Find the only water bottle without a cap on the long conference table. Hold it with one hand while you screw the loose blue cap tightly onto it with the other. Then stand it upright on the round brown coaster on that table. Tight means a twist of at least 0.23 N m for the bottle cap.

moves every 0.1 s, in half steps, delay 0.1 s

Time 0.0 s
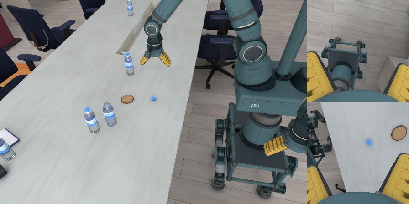C544 R491650472500600500402500521087e549540462 L593653344500600500402500521087e646552384

hold
R500506503500504500500
R499516506500508500500
R496532511500518500500
R494552518500530500500
R491576525500542500500
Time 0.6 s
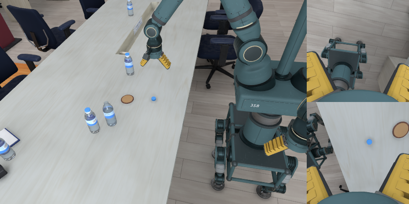C544 R490655474500600500405500530087e546542462 L593653344500600500402500521087e646552384

R489592531500552500463
R487600535500558500500
R487606538500562500500
R487606535500560500500
R488608537501562502500
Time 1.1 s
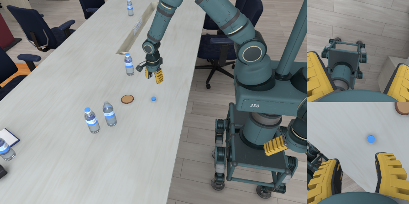C544 R487681483500600500432501574051e527557466 L593653344500600500402500521087e647552384

R487604535501560502500
R490604536500560500500
R489594531500554500500
R490576526501544502500
R494556518501532502500
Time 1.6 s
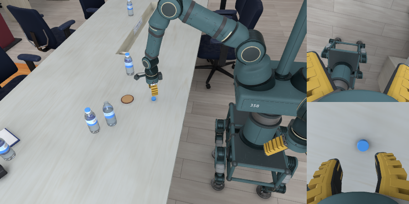C544 R484708492501600500480500598051e511580472 L593653344500600500402500521087e647552384

R497536512500520500500
R498518507500510500500
hold
hold
hold
hold
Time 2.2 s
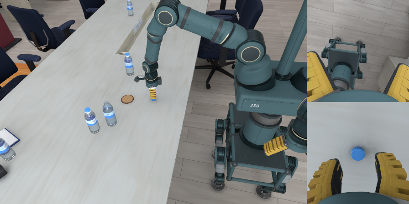C544 R483715494500600500493500600051e507588474 L593653344500600500402500521087e646552384

R500508500
R503520500
R503534500
R502542499
R502538499
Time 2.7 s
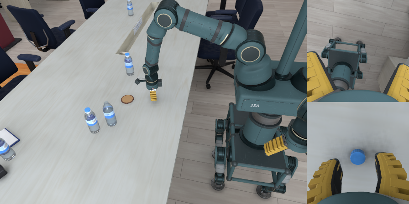C544 R483721494500600500493500600051e506592476 L593653344500600500402500521087e646552384

R501526502501500502460
R501512502500500500460
R500504500500500500460
hold
R500500500500500500460
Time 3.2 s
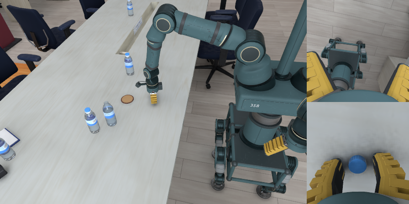C544 R483725495500600500493500600035e505597477 L593653344500600500402500521087e646552384

R500498500500500500476
R500498500
R500486500
R500466500
R500434500
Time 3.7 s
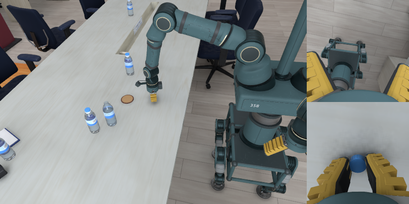C544 R483723495500600500493500600021e505596477 L593653344500600500402500521087e646552384

R499406498500502500500
R496386498
R491380492
R478384482
R459390471499502498500
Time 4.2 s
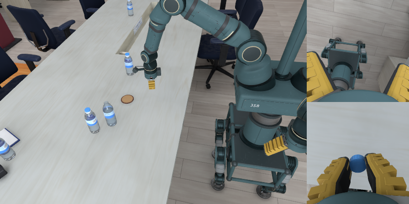C544 R482695493500600500494500600021e513575470 L593653344500600500402500521087e646552384

R440412456
R422436442500502500500
R410466433
R403488428
R403500428500502500500
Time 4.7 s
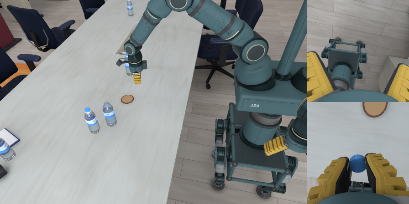C544 R463677479500600500495500600021e517566458 L593653344500600500402500521087e646552384

R402502427
R403502428
R406500429500502500500
R413500434
R423502441
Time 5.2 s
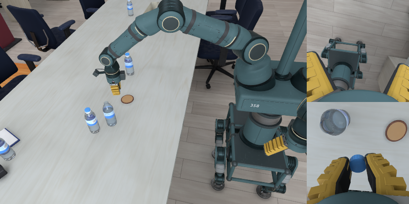C544 R437677459501600500497500600021e508581447 L593653344500600500402500521087e646552384

R441502457
R458504469
R476512483
R489518493
R497516500
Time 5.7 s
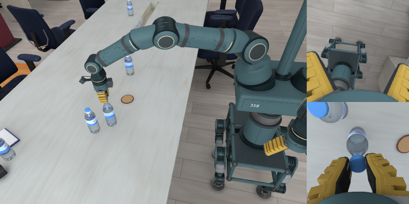C544 R425679450501600500497500600021e502596444 L593653344500600500402500521087e646552384

R500510500
R500506500
hold
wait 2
R501502502
R501506502
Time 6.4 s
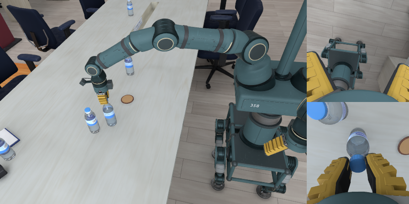C544 R425681450500600500497500600021e502598444 L593653344500600500402500521087e646552384

R500508500
R500510500
R500512500
R500512500
R500510500
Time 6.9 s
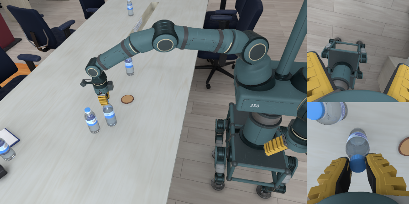C544 R425684450500600500497500600021e502599444 L593653344500600500402500521087e646552384

R500508500
R500506500
hold
hold
hold
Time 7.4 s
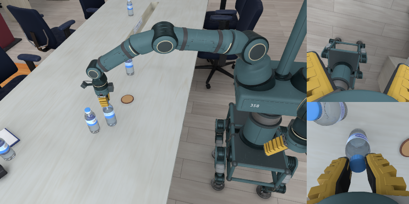C544 R425686450500600500497500600021e501601444 L593653344500600500402500521087e646552384

R500500500500502500540
R500500500500502500540
R500500500500500500540
R500500500500500500540
R500500500500500500540
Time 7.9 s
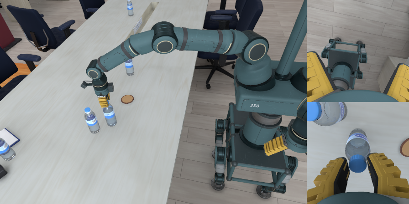C544 R425686450500600500498500600040e501601444 L593653344500600500402500521087e646552384

R500500500500500500532
hold
hold
R503498500
R504492499
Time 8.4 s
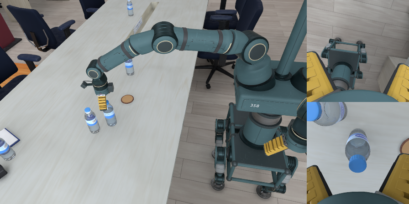C544 R425686450500600500498500600086e501601444 L593653344500600500402500521087e646552384

R513486500499500506500
R528484501500500513500
R540488499500500526500
R546494500500500538500
R547500499499500544500
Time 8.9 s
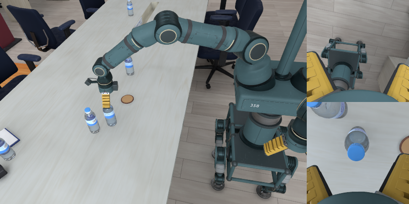C544 R431683450490599500498500600087e506588443 L593653344500600500402500521087e646552384

R544512501500500548500
R540524502501500547500
R537530504501500547500
R528536503502500552500e493516592
R520538502500500558500e480546572
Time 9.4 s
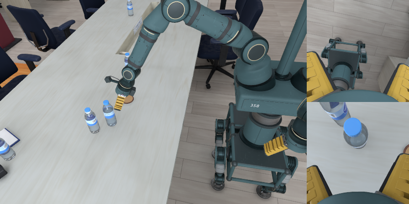C544 R442687450450586499497500600087e512574454 L593653344500600500402500521087e646552384

R513546497498500560500e468572550
R503550498497500561500
R500546500498500555500
R500536500498500540500
R498520501500500523500
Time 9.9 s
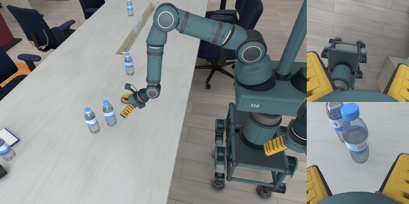C544 R445699450413550498498500600087e504593467 L593653344500600500402500521087e646552384

hold
hold
hold
hold
R487504500501500504500
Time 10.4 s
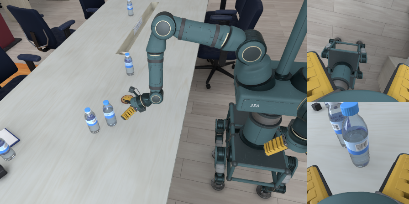C544 R445701450409541498498500600087e502599467 L593653344500600500402500521087e646552384

R473510501500500510500
R449518499500500516500
R429522497500500520500
R422522498500500520500
R425518498500500516500
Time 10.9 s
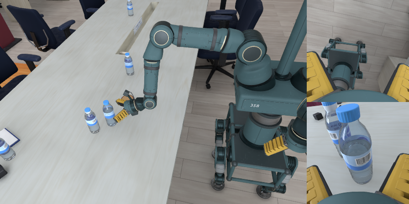C544 R433705450404529498498500600087e500609466 L593653344500600500402500521087e646552384

R443510499500500510500e497544502
R464504500499500506460e500524503
R484500502500500503460
R496500498500500500460
R500498500
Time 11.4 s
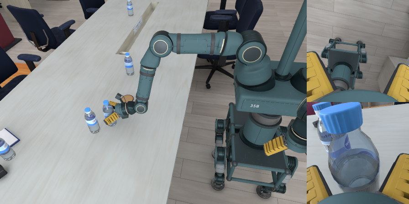C544 R422707449403522498498500600087e499619465 L593653344500600500402500521087e647553384

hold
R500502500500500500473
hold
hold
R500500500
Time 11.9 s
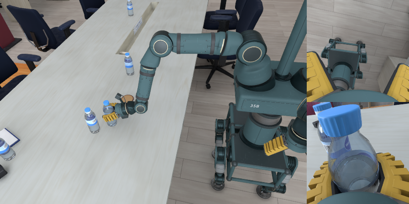C544 R422707449403522498498500600047e499619465 L593653344500600500402500521087e647553384

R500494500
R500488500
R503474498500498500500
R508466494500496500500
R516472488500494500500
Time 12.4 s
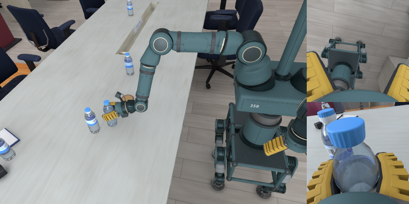C544 R422703449403522497497500600054e499616465 L593653344500600500402500521087e647553384

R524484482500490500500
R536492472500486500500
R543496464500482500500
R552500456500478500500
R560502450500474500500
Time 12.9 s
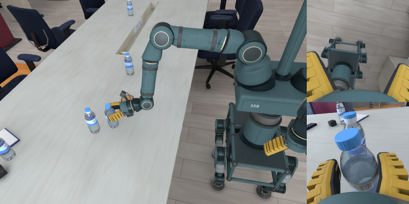C544 R431700442404523485485500599056e500609464 L593653344500600500402500521087e647553384

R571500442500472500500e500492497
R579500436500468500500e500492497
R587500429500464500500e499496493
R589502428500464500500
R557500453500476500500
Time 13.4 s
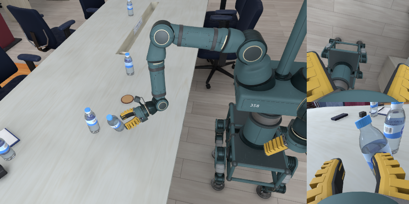C544 R453700425412523458457500590045e500607463 L593653344500600500402500521087e646552384

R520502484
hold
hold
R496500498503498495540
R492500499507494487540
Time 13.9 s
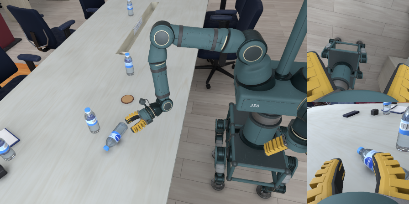C544 R458700421415523452451500587045e500606461 L593653344500600500402500521087e646552384

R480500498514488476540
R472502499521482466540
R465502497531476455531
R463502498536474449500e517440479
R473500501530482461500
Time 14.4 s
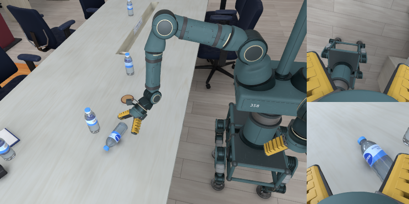C544 R451701420435555448437500578085e503594459 L593653344500600500402500521087e646552384

R482500504521490478500
R493502501511494489500
R494502499508494491500
R494502499510494490500
R494502499510494490500
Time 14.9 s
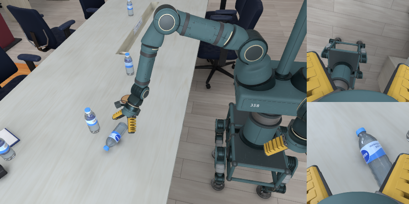C544 R447701421451574453430500572087e504589458 L593653344500600500402500521087e646552384

R493500501510494490500e502506532
R496502498509494488500
R494502499507494489500
R492506496509494493500e501540570
R492506499509496493500e504560593
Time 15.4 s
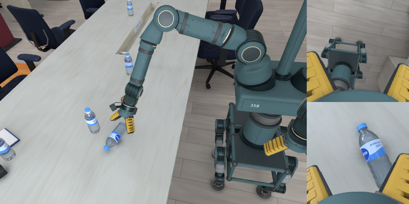C544 R445702420461582458427500568087e504592467 L593653344500600500402500521087e647552384

R484496502516492488500
R475492507526486477500e497558535
R472496499535480470500e481538466
R473502491544474465500e472526415
R472502494554472462500
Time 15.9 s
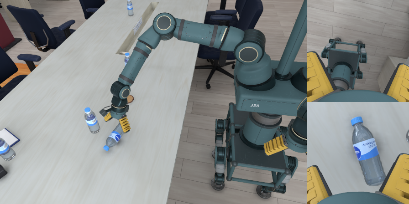C544 R439702421481595476419499558087e503607479 L593653344500600500402500521087e646552384

R476498496554472465500
R485498497549476472500
R490500497539482482500
R496500498527488489500
R499498498516494495500
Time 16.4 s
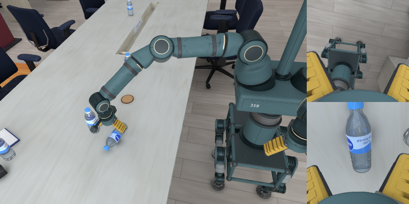C544 R435702421507598516408501540087e498618452 L593653344500600500402500521087e646552384

hold
R499500498503500500500
hold
R500500500
R500506503500502500500
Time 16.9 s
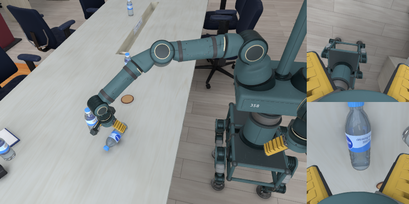C544 R435702420509597521408500539087e498621447 L593653344500600500402500521087e646552384

R498516504500506500500
R498538504500510500500
R495560504500510500500
R497576502500508500500
R498578501
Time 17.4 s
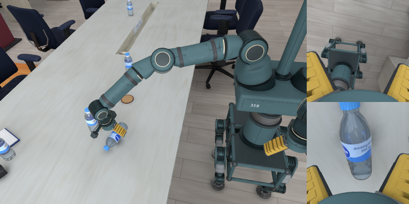C544 R434712421510597520411500545087e499628445 L593653344500600500402500521087e646552384

R500568500
R500548500
R500524500501500502460
R500508500500500500460
R500502500500500500460
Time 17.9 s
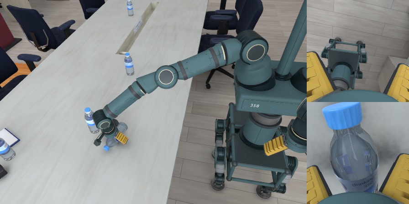C544 R434725421510597520411500546087e502644438 L593653344500600500402500521087e646552384

hold
R498500501500500500460
R498500501500500500477
hold
hold
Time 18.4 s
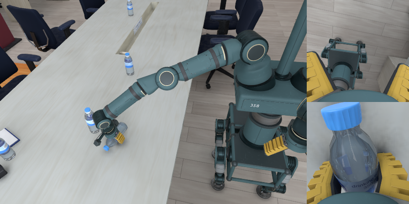C544 R434725422511597520411500546049e503645437 L593653344500600500402500521087e646552384

hold
R500500500500500500490
R500496500
R500490500
R500476500498500501500
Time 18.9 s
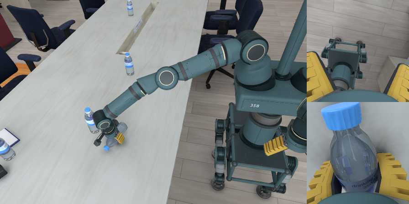C544 R434725421511597520411500546047e503645437 L593653344500600500402500521087e646552384

R499458498497500502500
R499444498491500505500e484424554
R502436499482500509500e484410574
R505430496471500515500e492398597
R512432493458500520500
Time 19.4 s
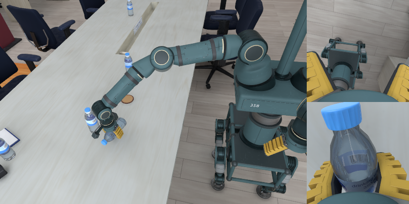C544 R434712421505599510411499545047e499628449 L592653344500600500402500521087e646552384

R517446489449500525500
R520460484444500529500
R524472482438500531500
R526484482436500532500
R525492483436500532500
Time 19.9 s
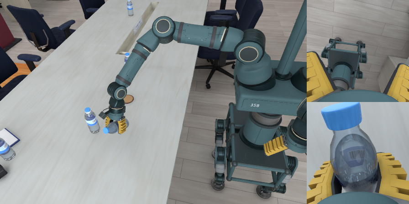C544 R440701418481590462411500545047e502610478 L593653344500600500402500521087e646552384

R528496481436500532500
R522496483441502531500
R519496485448502528500e570654583
R517496489454500526500e572656553
R517496489459500522500e578656528
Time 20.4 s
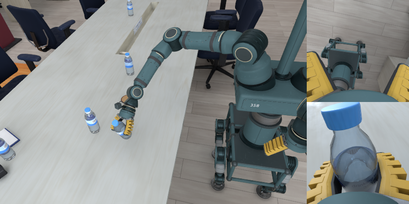C544 R446700413461551423411500545047e516636505 L593653344500600500402500521087e646552384

R515496490462502520500e582656504
R512500493471502515500e568624490
R508500497480500510500e545578485
R504498499491500505500e523538490
hold
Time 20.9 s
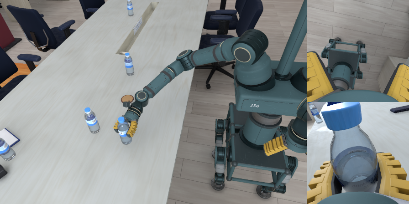C544 R449700411456523413411500545047e533670507 L593653344500600500402500521087e646552384

R502500499
R499500498500500500500
hold
hold
R506498498
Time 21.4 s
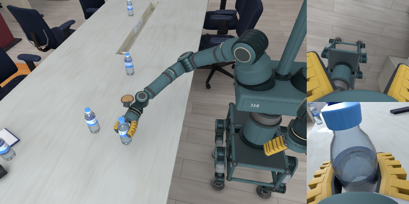C544 R449700411456523413411500546047e535672506 L593653344500600500402500521087e646552384

R511498494500498500500
R521498488500496500500
R531500481500494500500
R545498473500490500500
R554498468500488500500
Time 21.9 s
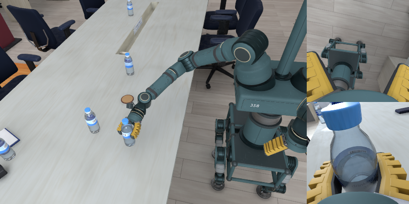C544 R455700408459523412410500543047e535672507 L593653344500600500402500521087e646552384

R568498457500484500500
R579498451500482500500
R591500444500480500500
R594500442500480500500
R600498437500480500500
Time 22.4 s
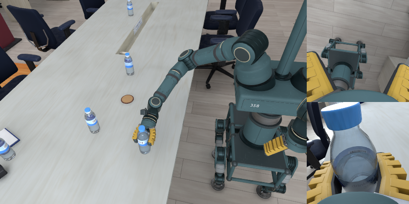C544 R476700395473523406404500528047e536671509 L593653344500600500402500521087e646552384

R602498435500478500500
R602498435500478500500
R602498438500478500500 L500500500500500500463
R602498438500478500500
R602498438500478500500
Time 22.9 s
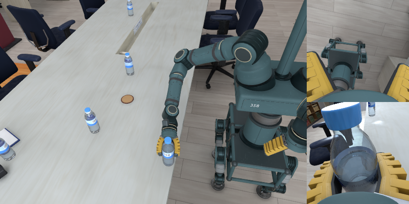C544 R503700378491522403400500509047e530668505 L593653344500600500402500521087e646552384

R602498438500478500500 L496502501500496500500
R599500438502478499500 L488506501500488500500
R599500438502478499500 L470516503500474500500
R602498438500478500500 L449524507500458500500
R597498442500480500500 L432532510500444500500
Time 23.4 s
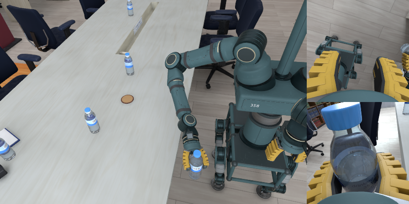C544 R531700362511522403401500488047e517663491 L588655344500600500400500507051e643554384

R586498448500482500500 L423536509500436500500
R575498454500484500500 L419538510500432500500
R565500459500486500500e483498432 L419538510498430501500
R552498469500488500500e488500446 L423536512498434501500
R543498477500490500500e490496455 L430534511498440501500
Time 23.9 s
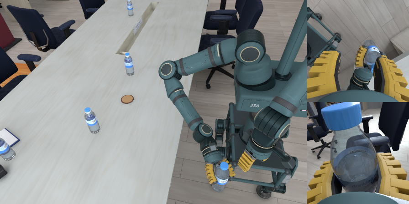C544 R552700349526522406404500474047e509661470 L567665347500600500414500448051e623565388

R528498483e493496468 L449524507500456500500
R519498488500496500500e497498480 L465516504500470500500
Re498498491 L484508502498484501500
hold
hold
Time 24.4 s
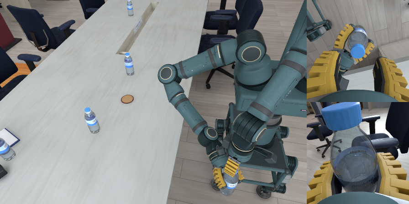C544 R558700346530522407405500469047e507661462 L557670348500600500434500425051e612574392

hold
R500498500
L500500500
L500506500
L500516500
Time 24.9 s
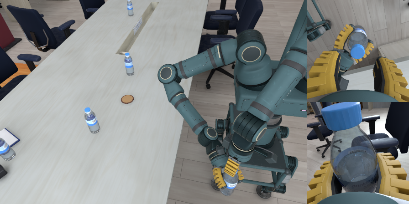C544 R558700346530522407405500469047e507660462 L557670348500600500434500425051e612574392

L502530499
L502540499
L501538502
L500526503
L501514502
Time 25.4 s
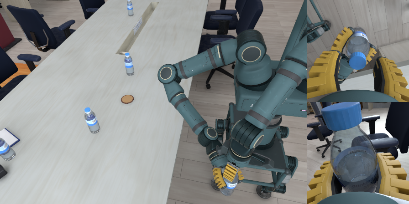C544 R558700346530522407405500469047e507660462 L557678348500600500434500425051e610578390

hold
L500500500
L498498501500500500460
L498498501500500500460
L500500500500500500460
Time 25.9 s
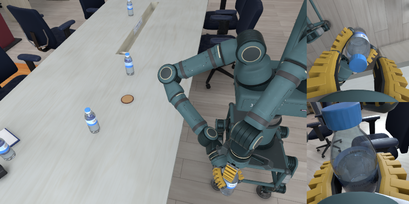C544 R558700346530522407405500469047e507660462 L557679348500600500434500425051e610579390

hold
L500500500500500500460
L500500500500500500474
hold
R500498500
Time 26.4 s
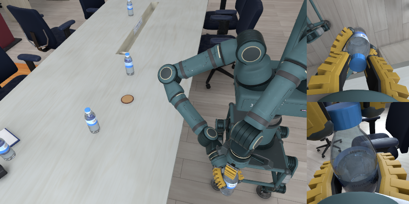C544 R558700346530522407405500469047e507661462 L557679348500600500434500425023e610579390

hold
hold
hold
hold
L500502500500510500500
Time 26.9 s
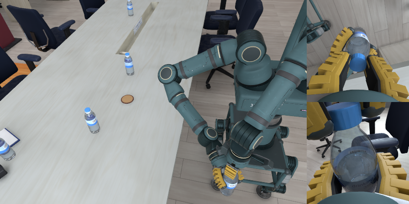C544 R558700345530522407405500469047e507661462 L557679348500600500434500425022e610579390

L500502500500530500500
L500502500500552500500
L500502500500570500500
R500498500501500502500 L500502500500582500500
L500502500500586500500
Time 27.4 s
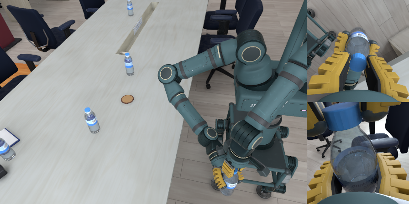C544 R558700346530522407405500469047e507661462 L557679348500600499409500459022e612579387

L500504500502586499500
L501502502502586499500
L500502500501586502500
L500502500501586502500
L500502500500584500500
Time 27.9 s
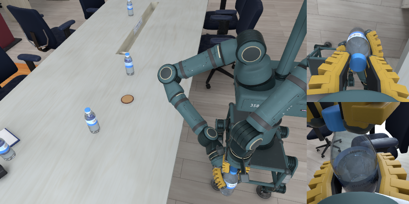C544 R558700346530522407405500470047e507660462 L557679348500600500407500537022e617580381

L500502500500584500500
L501502502500586500500
L500502500500584500500
L500502500500584500500
L500502500500584500500
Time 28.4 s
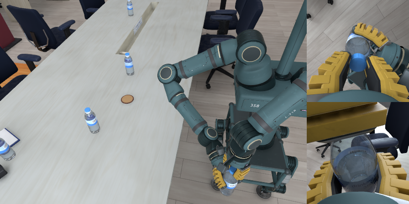C544 R558700345530522407405500470047e507660461 L557679348500600500460500592022e621582375

L500502500501584502500
L500502500501584502500
L500502500500584500500
L500502500500584500500
L500502500500586500500
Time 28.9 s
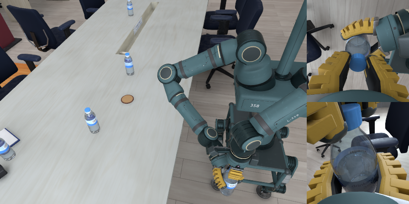C544 R558700345530522407405500469047e507660461 L557679348500600500537500593022e625585369

L500502500500584500500
L501502502500584500500
L501502502501582502500
L500502500501580502500
L500502500500574500500
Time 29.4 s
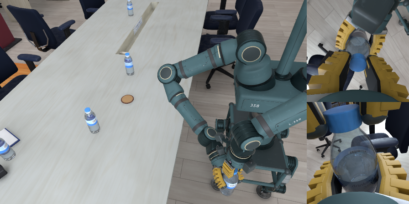C544 R558700346530523407405500469047e507660461 L557680348500600500592500540022e628589365

L498502501500570500500
L498502501500566500500
L500502500500560500500
L500502500501556502500
L501502502503550500500
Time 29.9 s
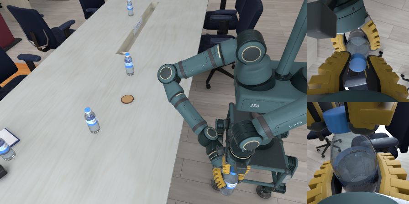C544 R558700345530523407405500469047e507660461 L557680348500600499598500479022e631592362

L501502502502546499500
L500502500500542500500
L500502500500538500500
L500504500500532500500
L501502502500528500500
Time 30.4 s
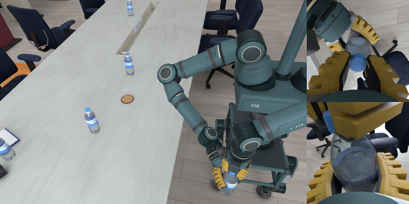C544 R558700345529523407405500470047e507660461 L557680348500600500582500443022e632594360

L501502502500524500500
L500502500502516499500
L500504500502510499500
L501502502500508500500
R500498500500500500500 L500500500500498500500
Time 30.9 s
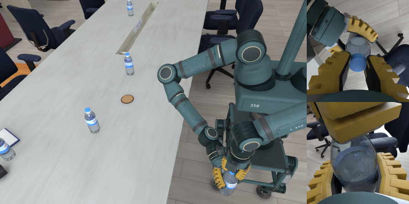C544 R558700345529523407404500471047e507660461 L557680348500600500572500431022e633595359

hold
L500500500
hold
hold
L500500500500502500540
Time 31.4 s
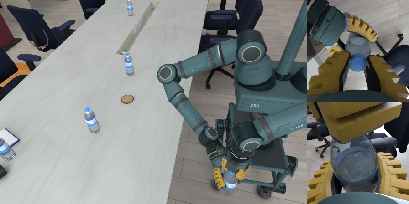C544 R558700345528523407404500471047e507659461 L557680348500600500574500432022e633595359

L500498500500502500540
L500488500500502500540
L501474502500500500540
R500502500500498500500 L500456500500500500540
R498500501 L503444500500500500522
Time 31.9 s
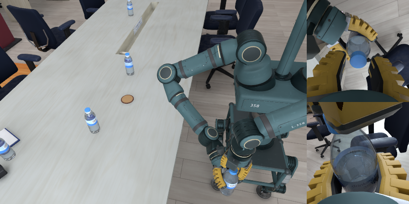C544 R558700345529523407404500470047e507659461 L557676348500600500574500432050e633593360

L513442497500490500500
R498498504 L528448496502478499500
R495500509500504500500 L545466493502464499500
R490500516500506500500 L559484492500450500500
R483498524500508500500 L568494490500444500500
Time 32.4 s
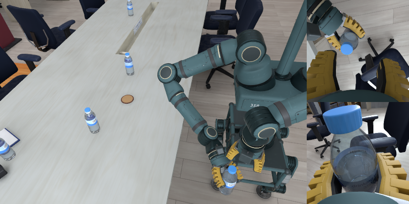C544 R557700347527522406404500472047e507660462 L564664347500600500586500449060e640584361

R476498531500510500500 L570498489500442500500
R470500539500512500500 L567500488500444500500
R465498546500516500500 L563500489502448499500
R456498555500518500500 L546500494502462499500
R454498561500520500500 L528498496499478498500
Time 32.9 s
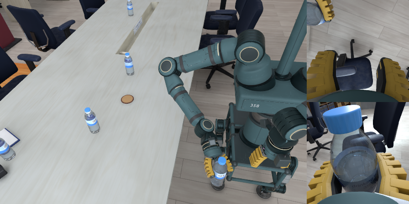C544 R549700357517523404401500483047e509659474 L582664344500600500600500497060e652573361

R444500572500524500500 L512500499499490498500
R439500578500526500500e545498597
R434498585500528500500e557498602 L500500500
R431498590498530501500
R429500594500532500500
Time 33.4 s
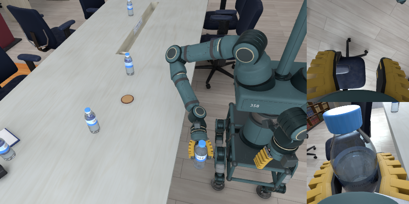C544 R532700377493523403400500507047e518657499 L584664344500600500600500503060e654571362

R427500595500534500500e565480583
R423500596500534500500e542456564
R424500598500532500500e513428543
R426500596500532500500e486408521
R426500596500532500500e475402507
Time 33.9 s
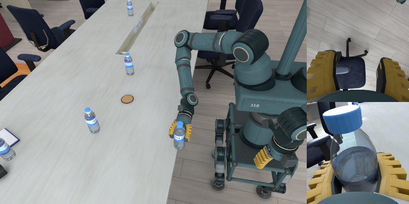C544 R512700404464523409407500537047e532647519 L584663344500600500600500503060e654571362

R424498595500532500500e476410499
R424498595500534500500e481422495
R422500599501534502500e484434492 Le500500500
R424500598501534502500e482436486
R426500596500534500500e469438471 Le505504496
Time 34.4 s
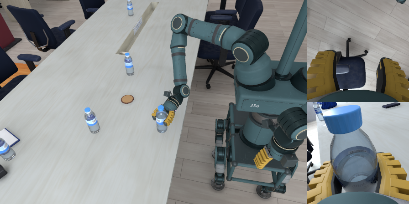C544 R491700430439523424422500562047e527625520 L584663344500600500600500503060e654571362

R421500597500534500500e461436457
R423500596500534500500e457448445
R423498596501534502500e457452442 L500498500
R422500599501534502500e458464436
R422498599500534500500e461472437
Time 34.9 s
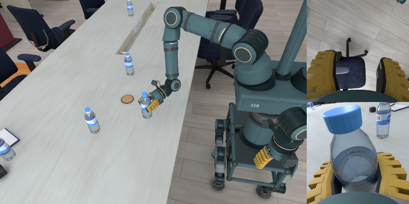C544 R471700456419522446444500583047e518610509 L584663344500600500600500503060e655572361

R425496592500534500500e468482446
R428496587501532502500e483492472
R434498582503530500500
R443498573502526499500
R449498565500524500500
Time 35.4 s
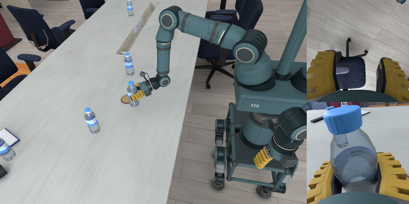C544 R452700479407522470469500595047e512606499 L584664344500600500600500503060e655572361

R454498559500520500500
R460498549500518500500
R466498542500516500500
R476498531500512500500
R481498525500508500500
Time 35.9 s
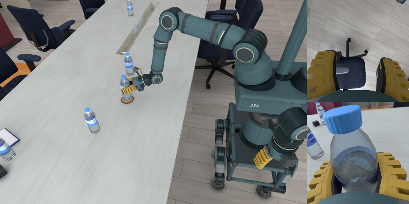C544 R442700493404522486485500599047e512608500 L584664344500600500600500503060e655572361

R485498517502506499500
R492500509
R495498504
hold
hold
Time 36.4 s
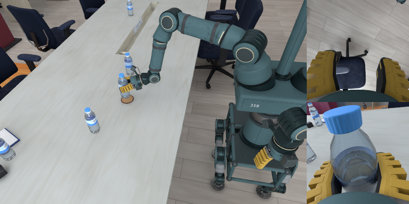C544 R439700496403523489489500599047e512609500 L584664344500600500600500503060e655572361

hold
R502502499
R503510500
R503520500
R503524500
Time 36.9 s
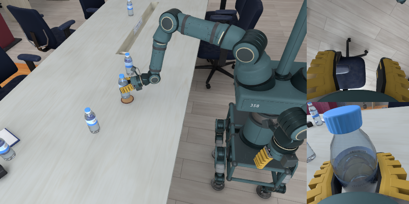C544 R439702497403523489489500599047e512610500 L584664344500600500600500503060e655572361

R504522499
R503514500
R503506500500502500500
hold
R500498500500500500500
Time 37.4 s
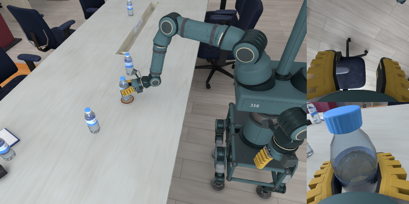C544 R440706496403523490489500599047e512614500 L584664344500600500600500503060e655572361

hold
R500500500
R500502500
R500504500
R500498500
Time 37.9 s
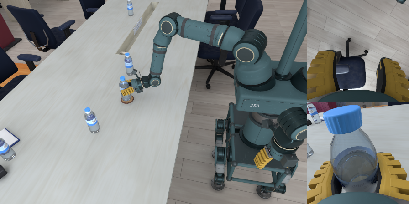C544 R439706497403522489489500599047e512615500 L584664344500600500600500503060e655572361

hold
hold
hold
hold
hold
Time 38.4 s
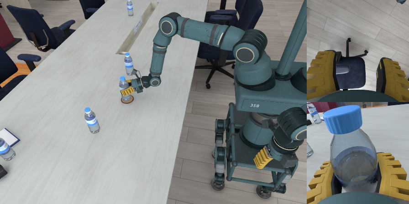C544 R439706496403523489489500599047e512614500 L584664344500600500600500503060e655572361

R500500500500500500538
R503500500
R514500502
R528498503
R549494505499500493500
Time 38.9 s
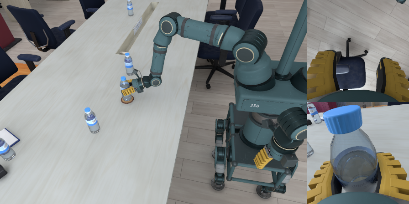C544 R441706497403522489489500599051e512614501 L584664344500600500600500503060e655572361

R562488505500500484500e505452496
R571480506503500478500e501434482
R568476505502500473500e505428481
R552480505501500476500
R537484504502500480500
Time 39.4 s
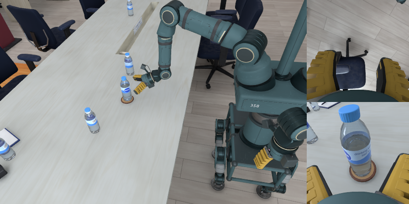C544 R458702499408539490489500599087e513601499 L584664344500600500600500503060e655572361

R518492501501500489500
R506498501
hold
hold
hold
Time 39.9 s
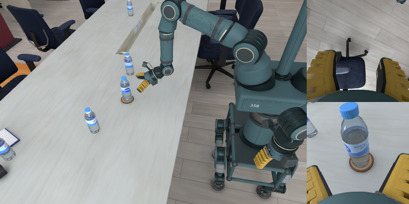C544 R462700499411545491489500599087e515594498 L584664344500600500600500503060e655572361

hold
hold
hold
hold
hold
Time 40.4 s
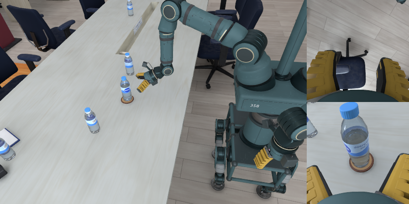C544 R462700499411545491489500599087e515594498 L584664344500600500600500503060e655572361

hold
hold
hold
hold
hold
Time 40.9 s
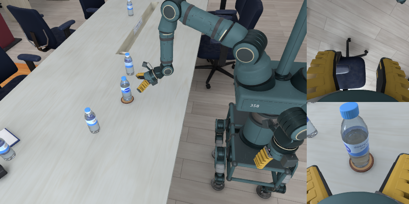C544 R462700499411545491489500599087e515594498 L584664344500600500600500503060e655572361

done
